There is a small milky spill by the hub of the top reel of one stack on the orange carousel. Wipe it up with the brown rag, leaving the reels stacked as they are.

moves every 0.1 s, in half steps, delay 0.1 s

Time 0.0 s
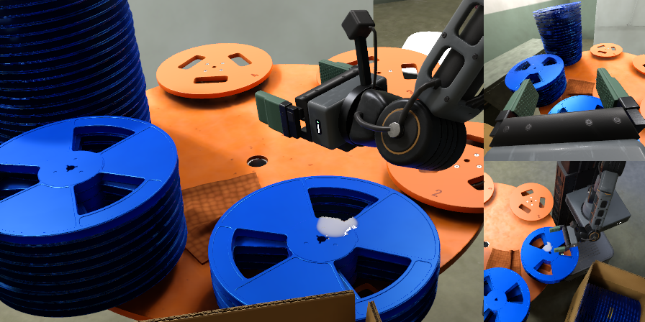C532 R507603446439508579579497562094e589533417

hold
R494506506499500494500
R484514516495500484500
R476524526491498475500
R468532532488496470496
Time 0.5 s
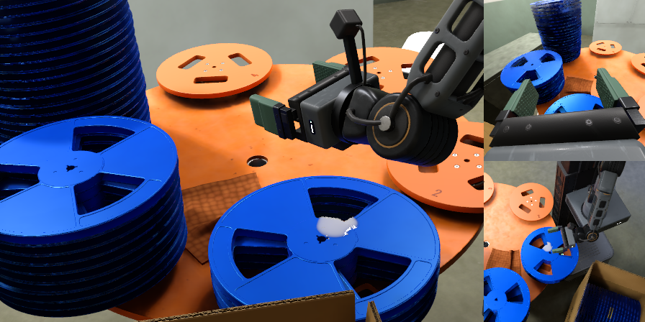C532 R503606449440517578578491562094e588533417

R467540540485494462500
R466548545482488457500
R468552548480482456500
R473554550478478457495
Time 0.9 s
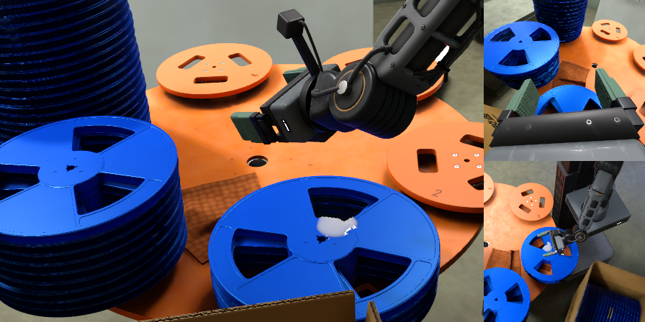C532 R496616458443544569567477570090e584534420

R478556550478474462500
R482558549477468465500
R483560551476464470500
R486558552475462477495
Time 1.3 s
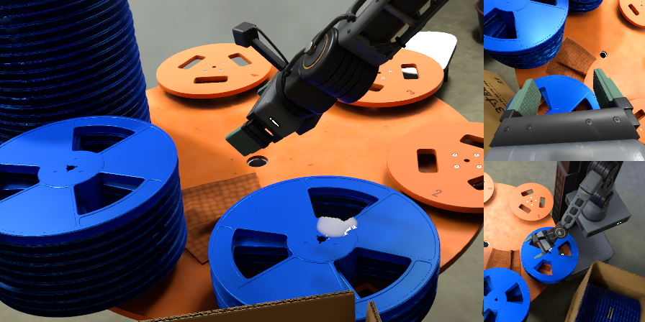C532 R492628469444569546543476587085e578536426

R491552544478466485500
R493536532484474493500
R494524522490480499500
R495520519491484501500
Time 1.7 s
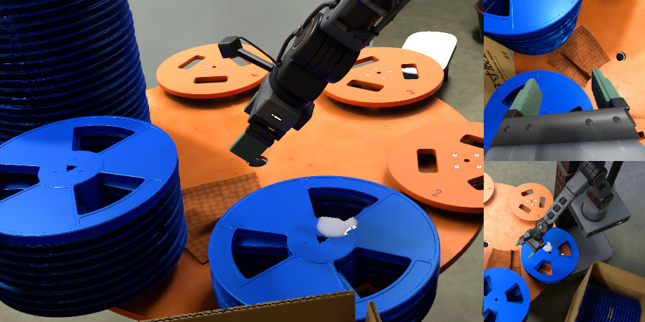C532 R490637477442578525522486596080e572539434

R495522519492484502500
R493528525489480502497
R492542542483470507500
R489554557481462515500
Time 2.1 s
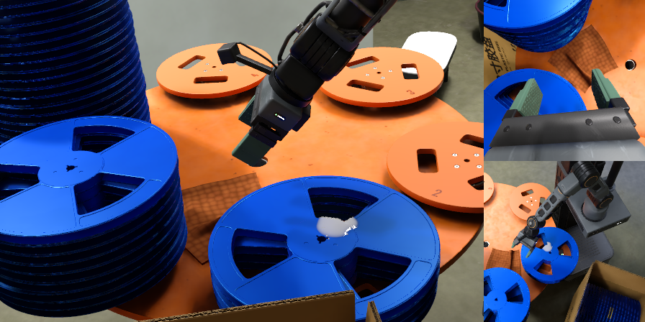C532 R489644483438578508506495600080e567544443

R486556564485460522500
R486550559490464527500
R485542555493472527500
R486536547498480524500
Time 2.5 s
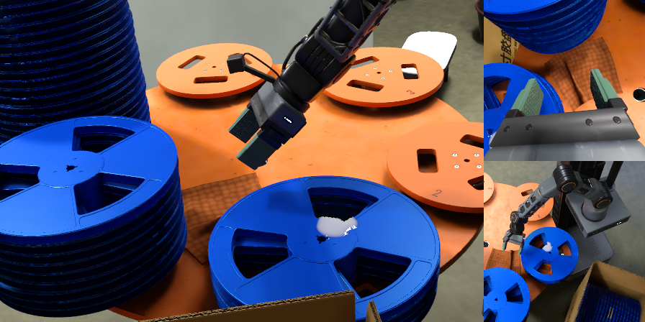C532 R485655496426565483480503598077e560559462

R487526537501486518500
R490518527502492511500
R495508515500498504500
hold
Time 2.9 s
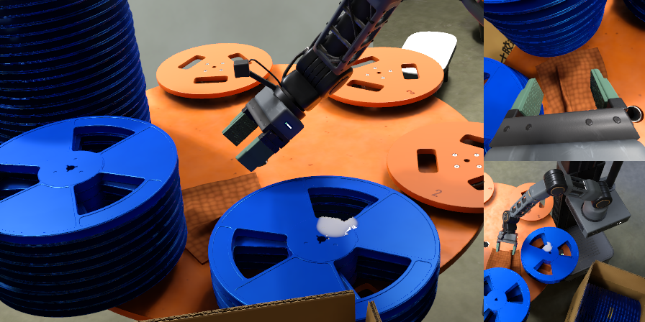C532 R483659502421558478473500596077e558567469

hold
hold
R495516499
R489534497
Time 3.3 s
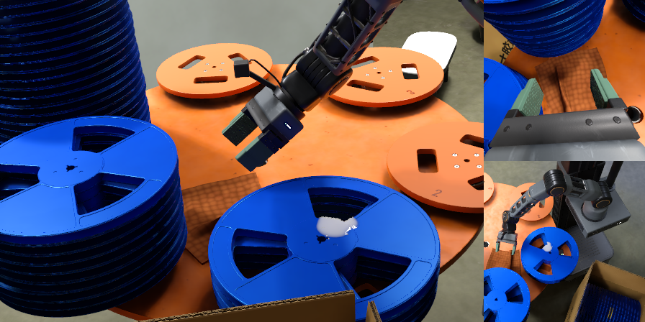C532 R483661502421558478473500596077e557567469

R481550495
R478558494
R478562494501500502500
R481564495
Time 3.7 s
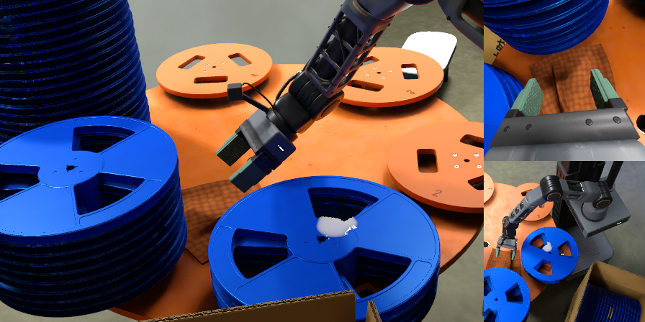C532 R478672501421557478473500596077e552577472

R486558496
R492548498
R496534500500500500500
R498524501
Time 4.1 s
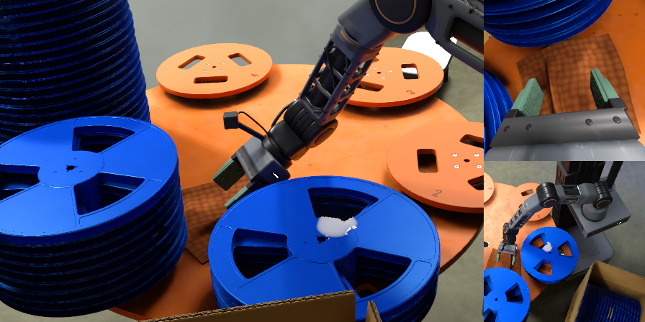C532 R476682500421557478473500596077e549586474

R500512500
hold
hold
R500502500
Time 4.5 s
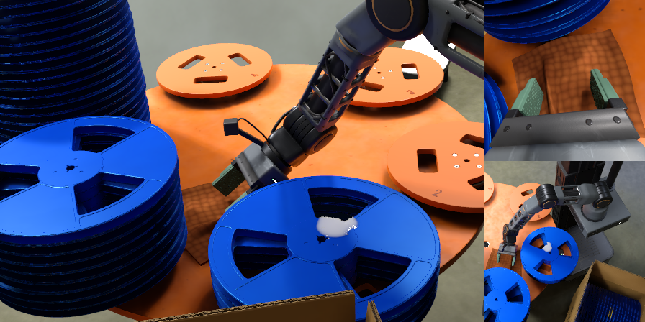C532 R476684500421557478473500596077e549587474

R500506500
R500510500
R500510500
R500510500
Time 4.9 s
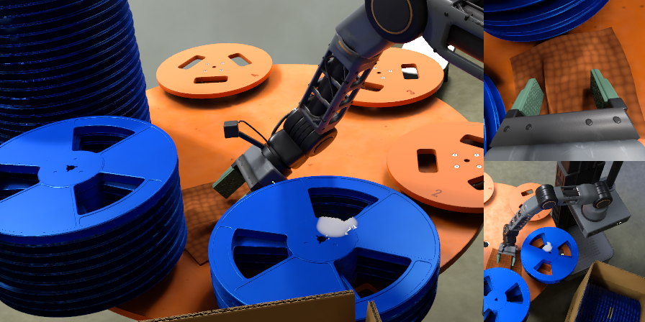C532 R476686500421557478473500596077e549588474

R500512500
R502512499
R500500500500500500497
R500500500500500500496
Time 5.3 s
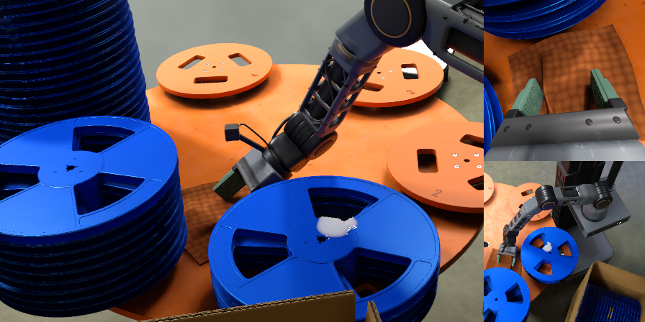C532 R476687501421557478473500596077e548589475

R500500500500500500509
hold
hold
hold
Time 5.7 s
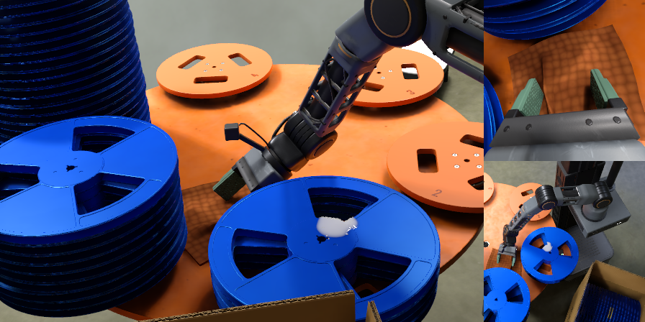C532 R476687501421557478473500596076e548589475

R502500499500500500490
hold
R503500501
R503500501
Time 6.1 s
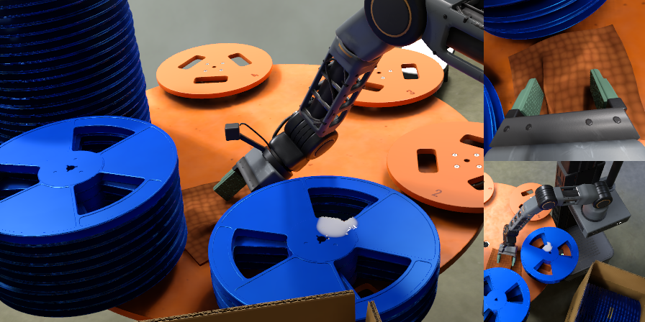C532 R476687501421557478473500596076e549589475

R503500501
R503500501502500499490
R503500501502500499490
R503500501500500500490
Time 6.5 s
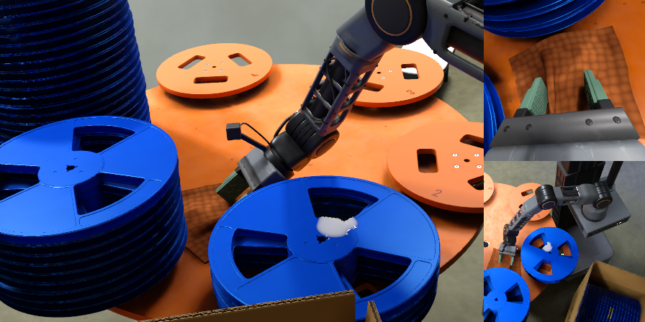C532 R477687501421557478473500596057e549589475

R503500501500500500490
R503500501500500500490
R503500501500500500490
R501500502500500500490
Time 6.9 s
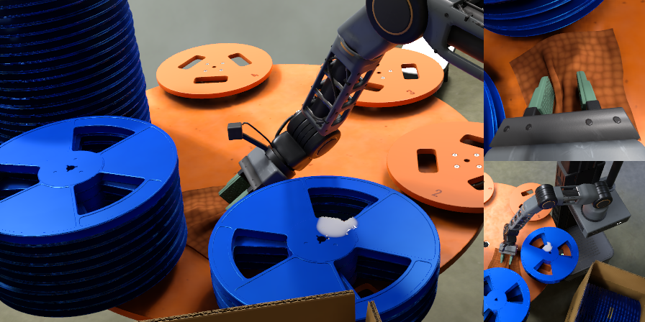C532 R478687501421557478473500596037e549588475

R500500500500500500490
R500500500500500500490
R500500500500500500490
R500500500500500500490
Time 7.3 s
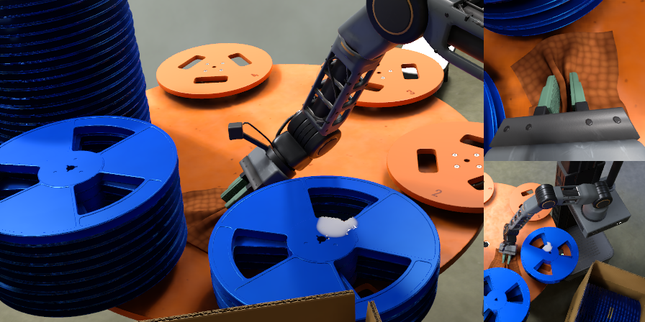C532 R478687501421557478473500596018e549588475

R500500500500500500491
R499500498500500500494
R499498498500500500494
R500498500500500500495
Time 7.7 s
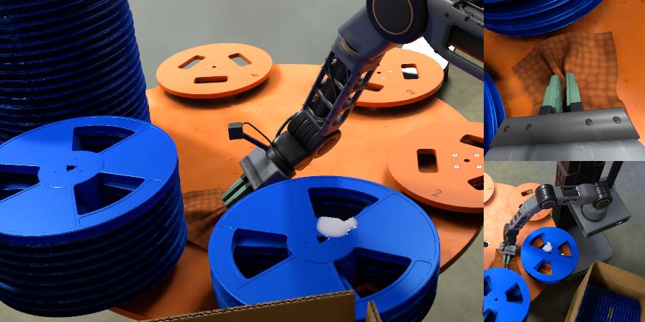C532 R478686501421557478473500596010e549588475

R500500500500500500495
R500500500500500500495
hold
hold
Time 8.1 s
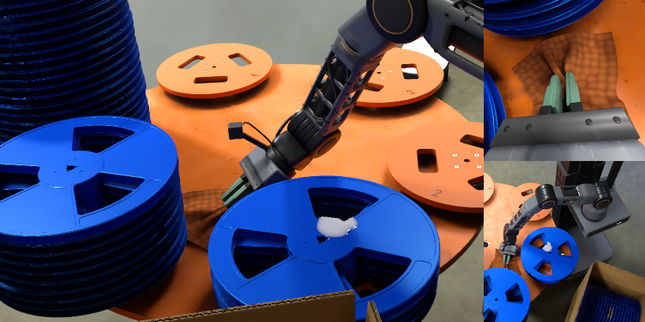C532 R478686501421557478473500596009e549588475

R500488500500498500500
R503468501
R503446501500496500500
R504430500502494499500
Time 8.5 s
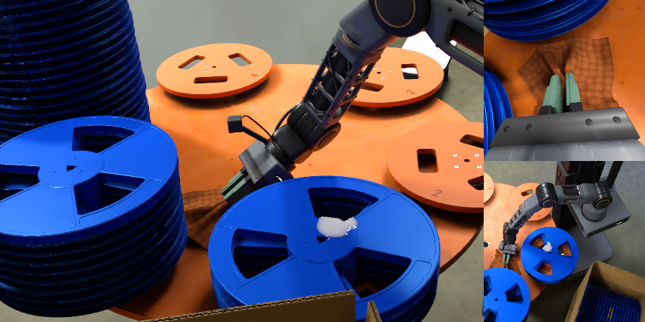C532 R478680501421557477471500596009e551583474

R504414500502494499500
R505402501499494498500
R505396501499492498500
R507394500502492499500
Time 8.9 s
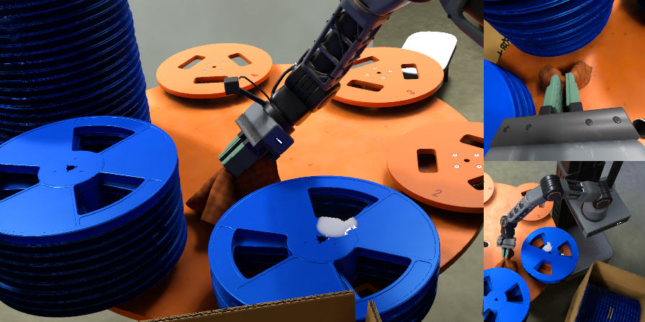C532 R479657501423558472466500594009e556570470

R511394496502492499500
R519398489499490498500
R535412473499488498500
R556432456501488497500
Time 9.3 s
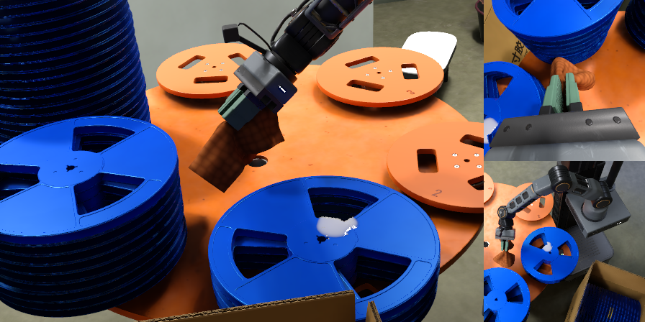C532 R484638498426559468460500592009e563556463

R571458443502488499500
R579484436500488500500
R583500432499490498500
R584506429501490497500
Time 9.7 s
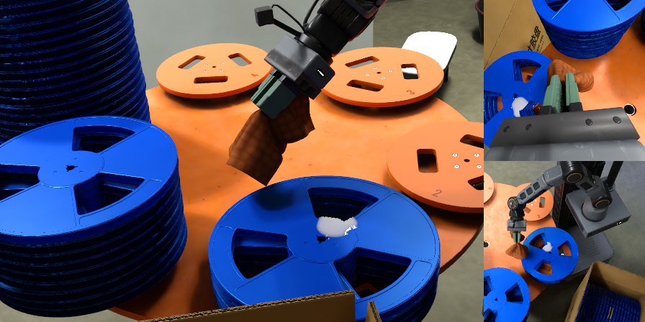C532 R500633485429560463454499589009e573545453

R584510429501490497500
R583510432499490498500
R583508432499488498500
R583508432501488497500
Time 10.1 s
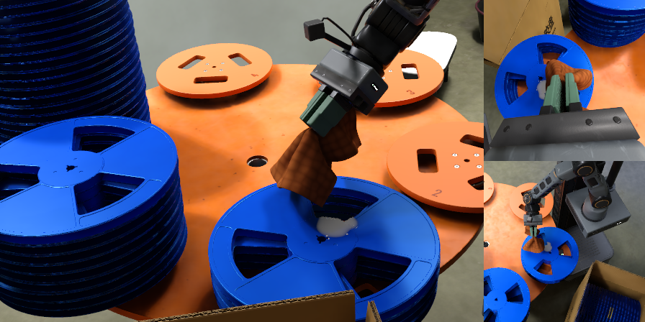C532 R518634470432561458447500585008e582539445

R575508438501490497500
R564508447500492500500
R550506459500494500500
R539506468
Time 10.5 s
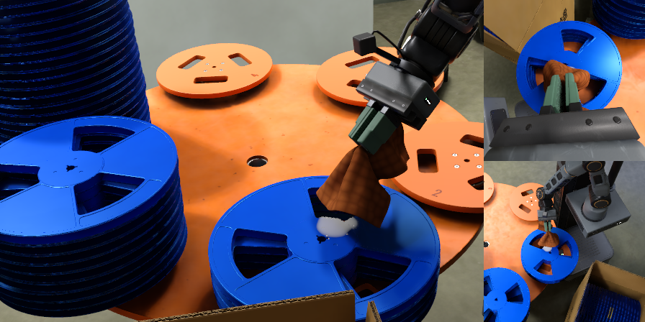C532 R532635459435561455443499582008e588535438

R525504479501496497500
hold
R502500499500498500500
R498500501
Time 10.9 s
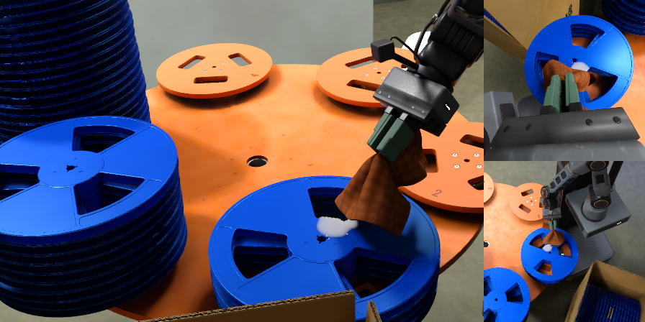C532 R535636456436562454442500581008e590535436

hold
hold
R491518501
R482540501
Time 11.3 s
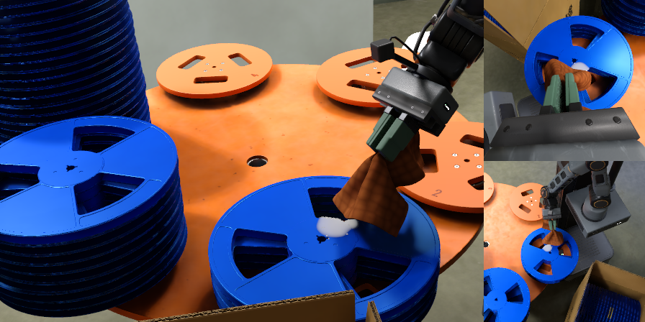C532 R534638456436562454442500581008e589535438

R474558499
R473566493
R474564492500500500500
R480556493
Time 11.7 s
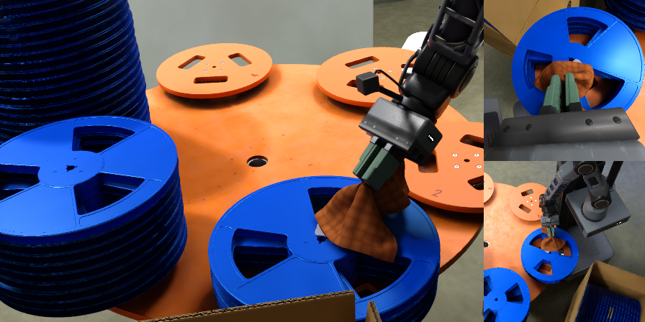C532 R529650455436562454442500581008e579542450

R485540495
R491528496
R495514499
R497504499
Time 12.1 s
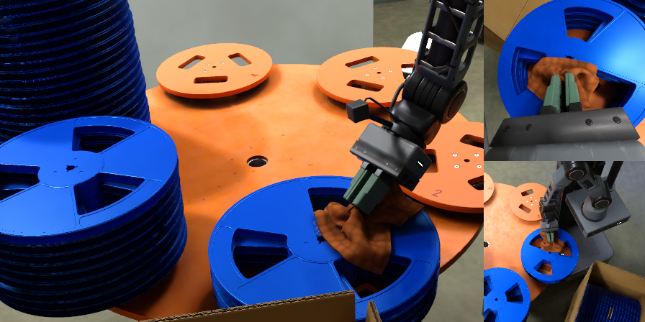C532 R527657454436562454442500581008e574546455

hold
hold
hold
R500502500
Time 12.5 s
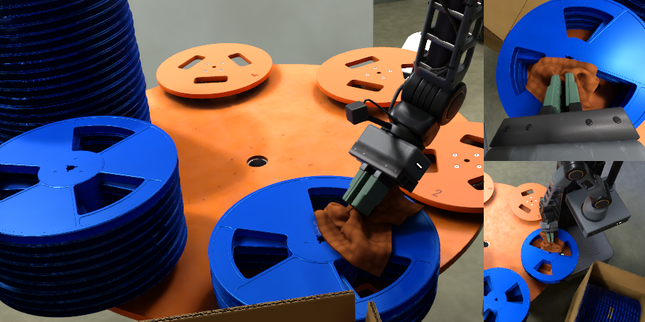C532 R526657454436562454442500581008e574546455

R500504500
R500508500
R500510500
R500510500
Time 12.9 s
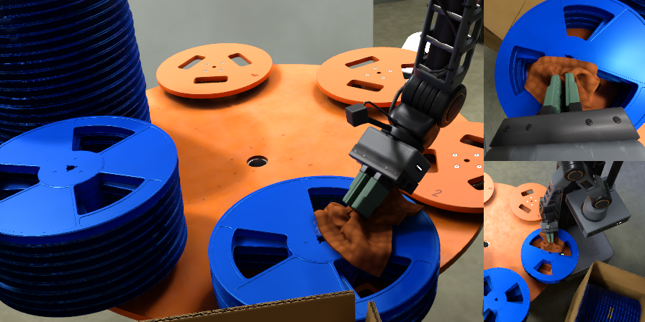C532 R526658454436562454442500581008e573547456

R500508500
R500500500
hold
hold
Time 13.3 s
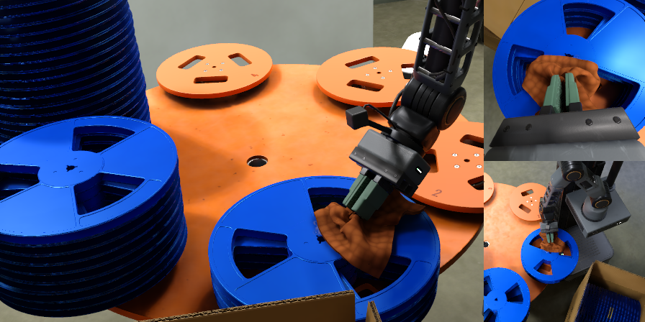C532 R527659454436562454442500581008e573547456

hold
hold
hold
hold
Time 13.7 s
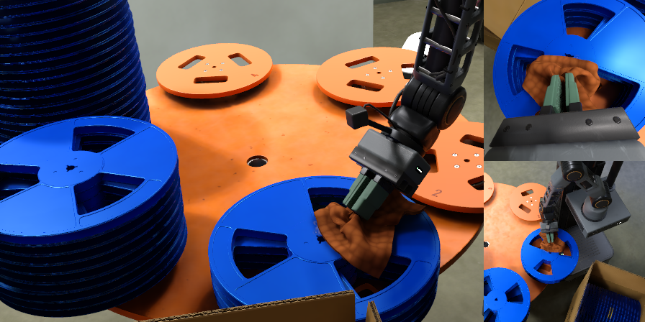C532 R526659454436562454442500581008e573547456

hold
R492500493
R485500486
R478500482
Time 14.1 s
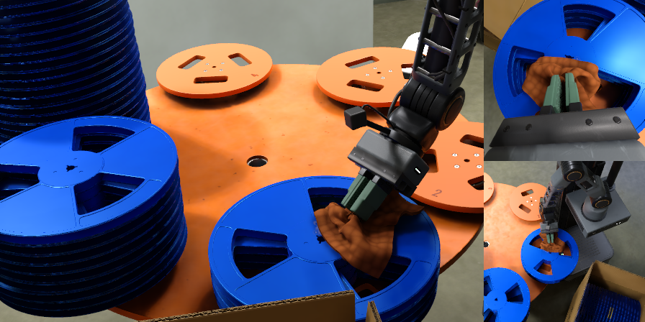C532 R524659452436562454442500581008e572547455

R477500481
R478500485
R479500491
R476500507
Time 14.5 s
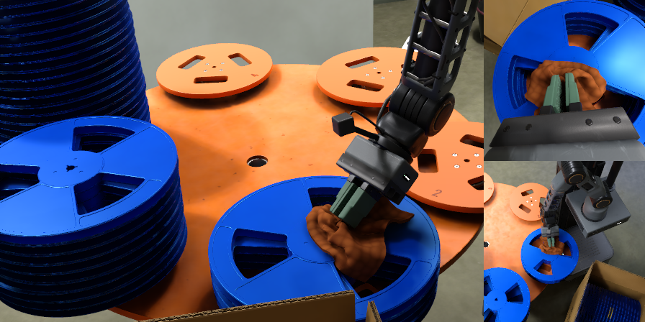C532 R520659450436562454442500581008e569547453

R472502519
R465502520
R461500513
R464500498
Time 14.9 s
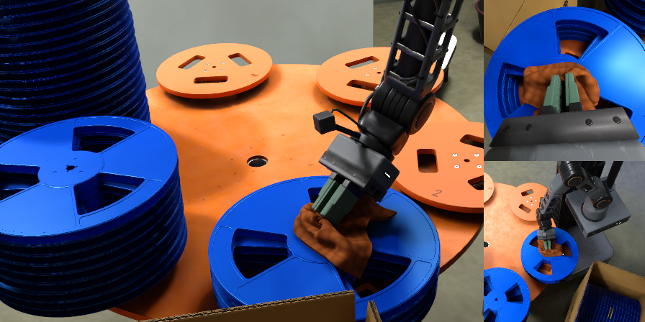C532 R513659454436562454442500581008e566549454

R471500482
R483500471
R499500462
R516502463498500501500
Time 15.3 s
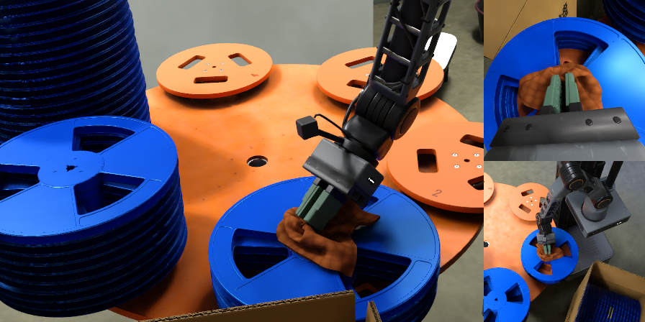C532 R509659448436562454442500581008e564548451

R529500470
R536500482
R539502491
R535502508
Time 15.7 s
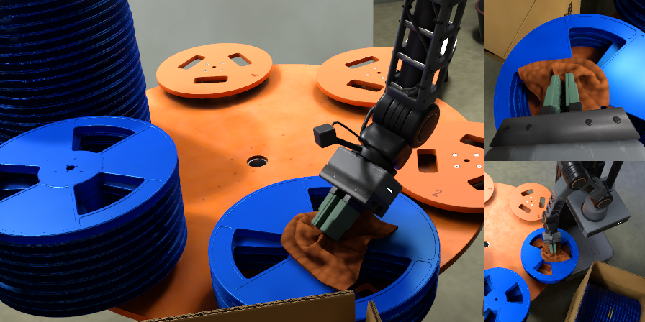C532 R517659444435561454442500582008e566547450

R527500523
R512500532
R493502536
R478502534
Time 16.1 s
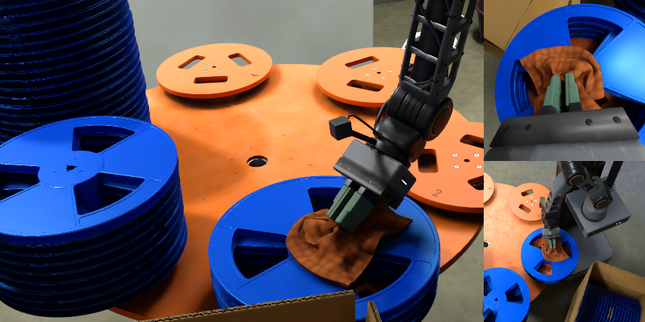C532 R519659450436561454442500581008e568547453

R469500527
R464500514
R462500501
R470500485
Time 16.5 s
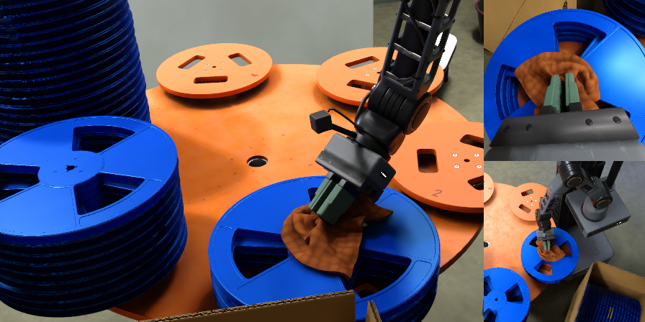C532 R511659453436561454442500581008e565549454

R484500472
R502500467
R517502469
R526502478
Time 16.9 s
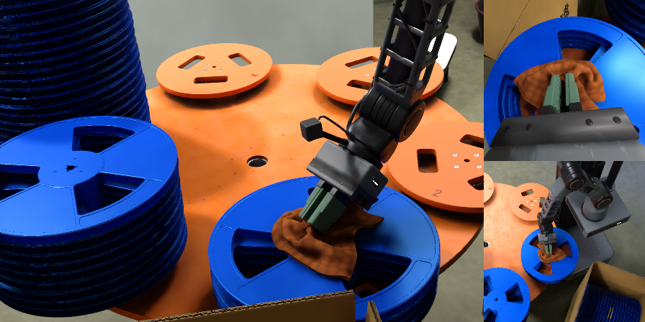C532 R512659447436561454442500582008e564548451

R528500489
R519500496
hold
hold
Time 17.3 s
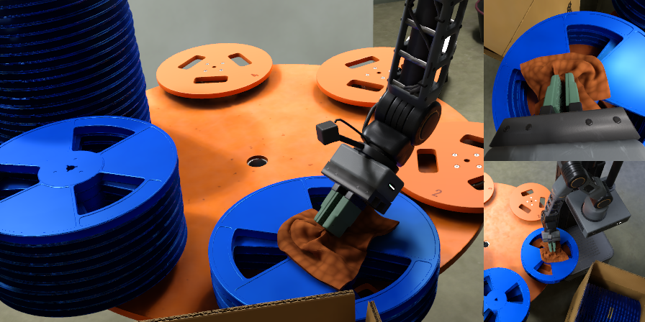C532 R515659446436561454442500581008e566547451

hold
R500480500
R500456500500502500500
R500436500500504500500
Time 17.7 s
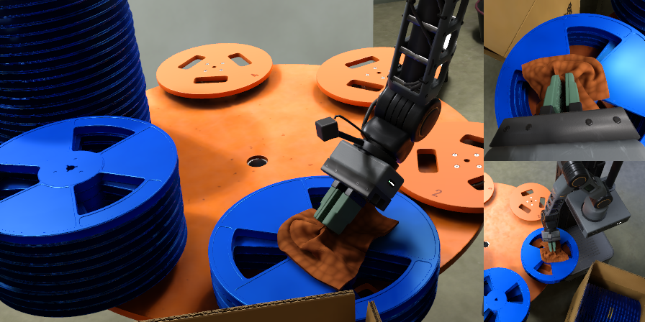C532 R515654446435561455443500582008e569544448

R496424505500506500500
R487416521499510503500
R473416541499512503500
R457440566499514503500
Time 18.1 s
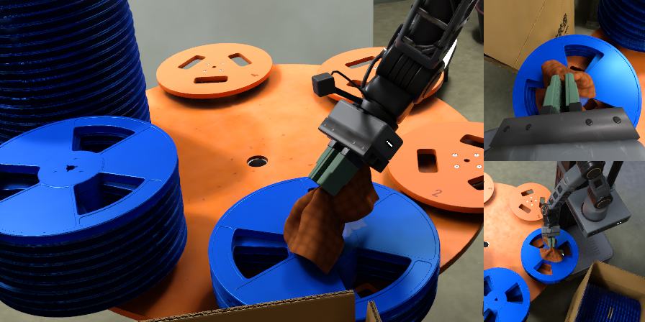C532 R511636452431561460449500586008e580537437

R447468584499514503500
R442492591499514503500
R443504593499514503500
R443510593499516503500
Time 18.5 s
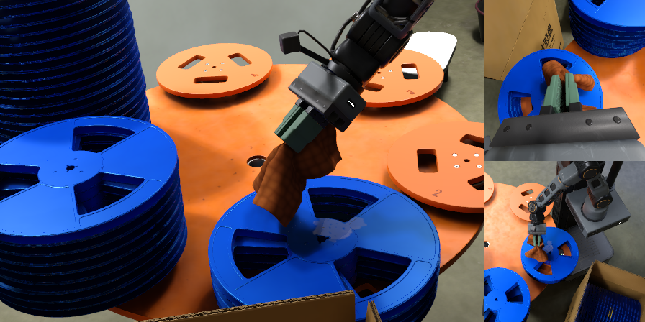C532 R501634469427559465457500590008e575541445

R441510594499516503500
R442510591499514503500
R443510590499514503500
R451508579501514502500
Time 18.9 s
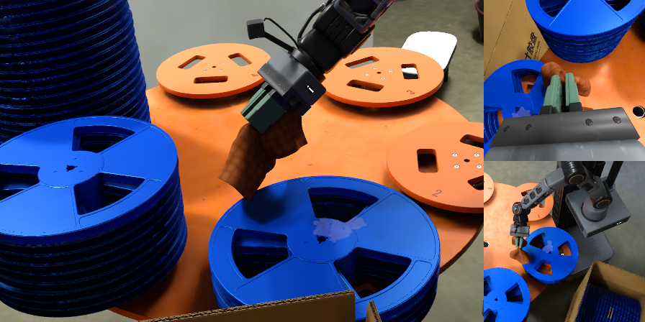C532 R487636491423558473467500594008e567549456

R459506565501512502500
R467506551501510502500
R476506539500508500500
R487502521
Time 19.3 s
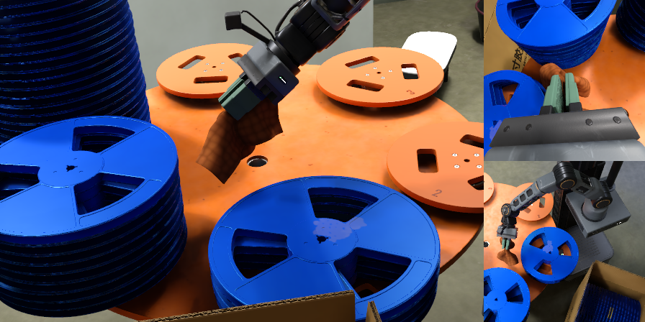C532 R481637501422558477472500596008e563555461

hold
R500500500
hold
hold
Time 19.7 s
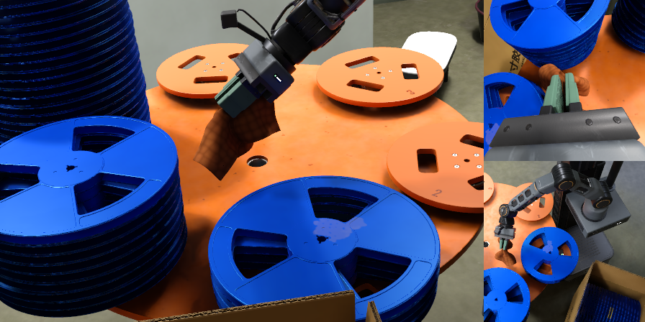C532 R481637501422558477472500596008e563556462

hold
hold
R497520499
R493540500
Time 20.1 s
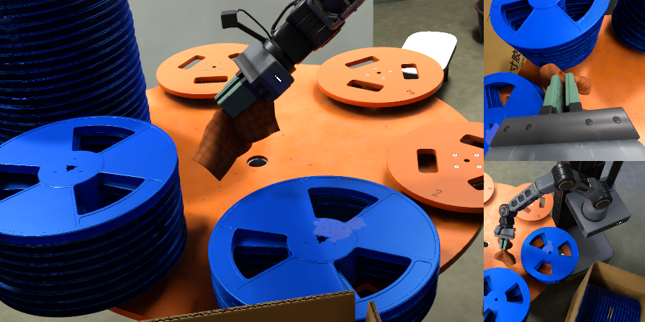C532 R481639501422558477472500596008e562557462

R490558499
R490568499499502503500
R488584500
R488594500
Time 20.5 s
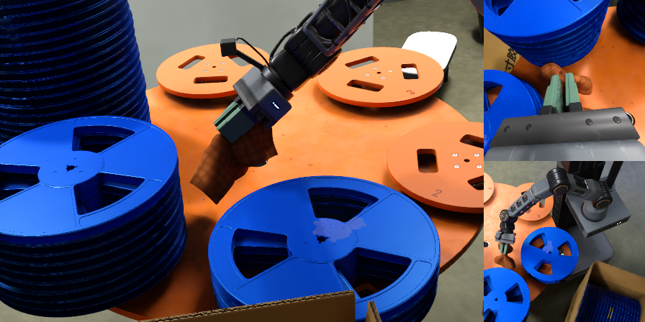C532 R478654501421557477472500596008e557565467

R490594499
R495590499
R497580499
R497566499
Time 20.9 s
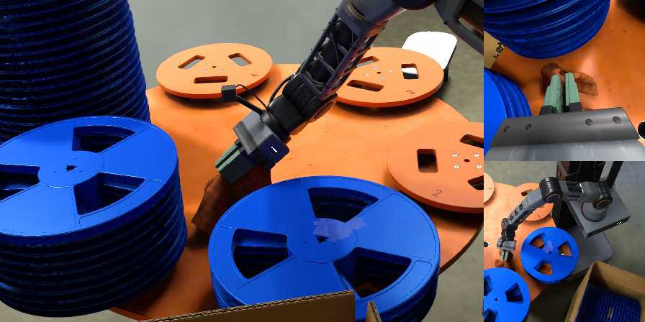C532 R477673501421557477473500596008e551578472

R499548498
R500536500
R501520502
hold
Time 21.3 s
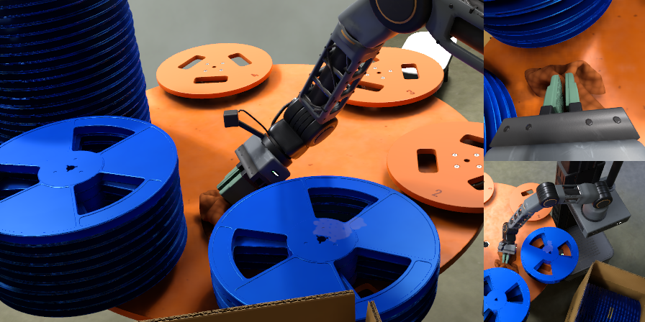C532 R476681501421557478473500596008e550585474

hold
hold
R500498500500500500540
R500496500
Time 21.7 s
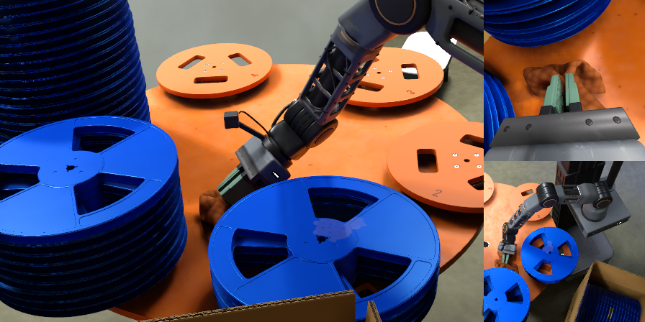C532 R477681501421557477473500596008e550585474

R500496500
R500494500500502500540
R503486501500502500540
R505474501500500500540
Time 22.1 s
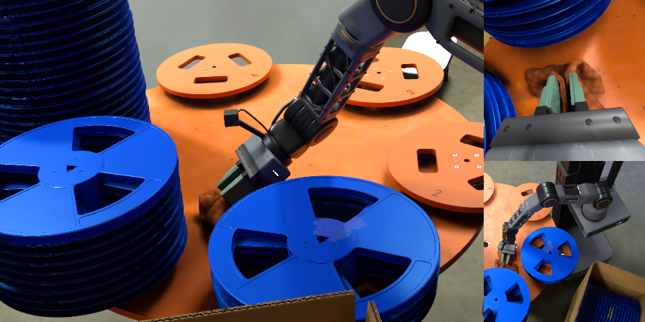C532 R477679501421557478473500596027e550583474

R511456503500500500535
R515444503499500498540
R516428504
R519418505500500500533
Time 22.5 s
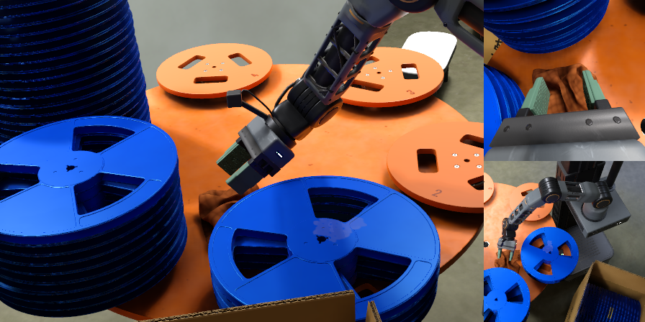C532 R480665502421557478473500596068e554574471

R522418506
R519426505500500500522
R514440504
R511456503
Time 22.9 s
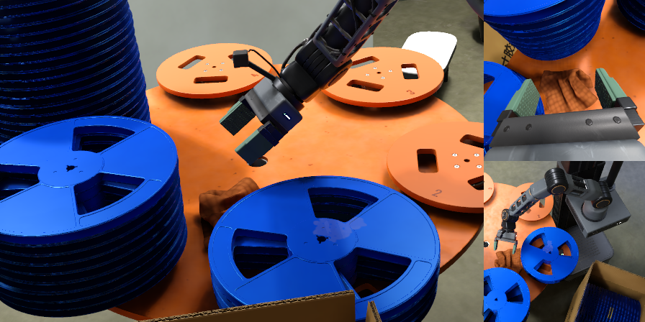C532 R484652503421557478473500596094e560563467

R506476503
hold
hold
hold
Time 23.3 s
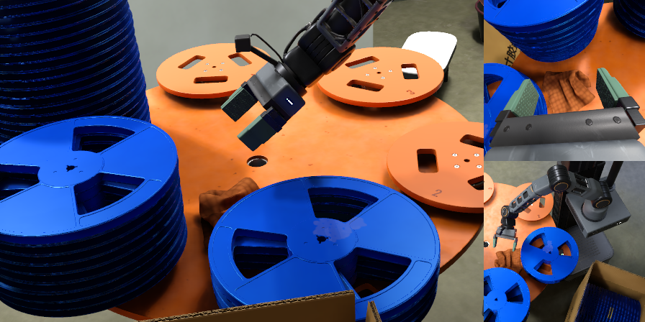C532 R484648503421557478473500596094e561561466

hold
hold
hold
hold
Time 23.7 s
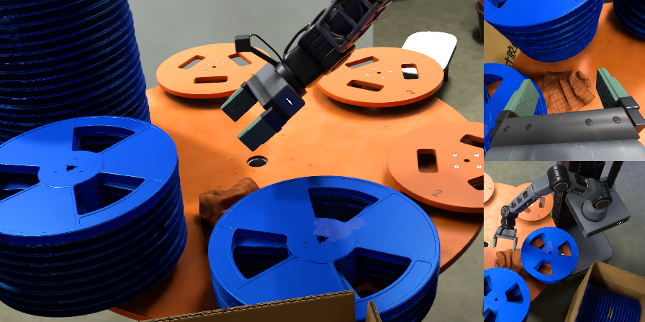C532 R484649503421557478473500596094e561561466

hold
hold
hold
hold
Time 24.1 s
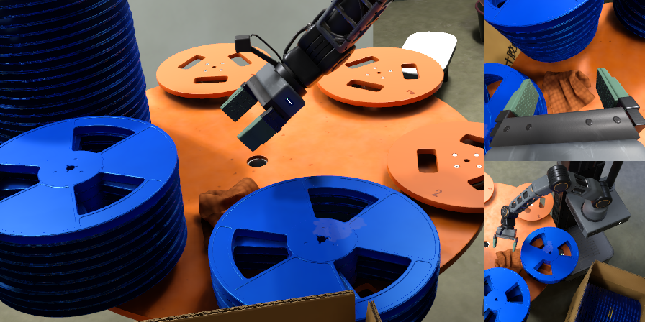C532 R484649503421557478473500596094e561561466

hold
hold
hold
hold
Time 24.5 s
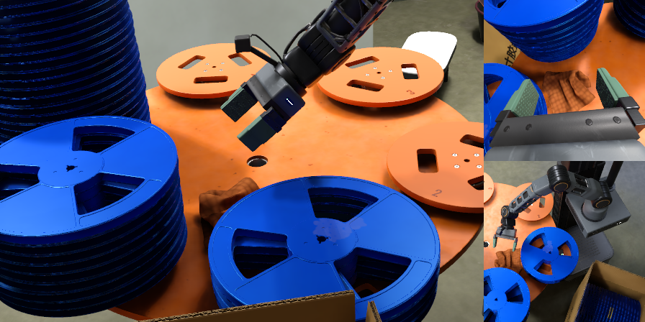C532 R484649503421557478473500596094e561561466

done
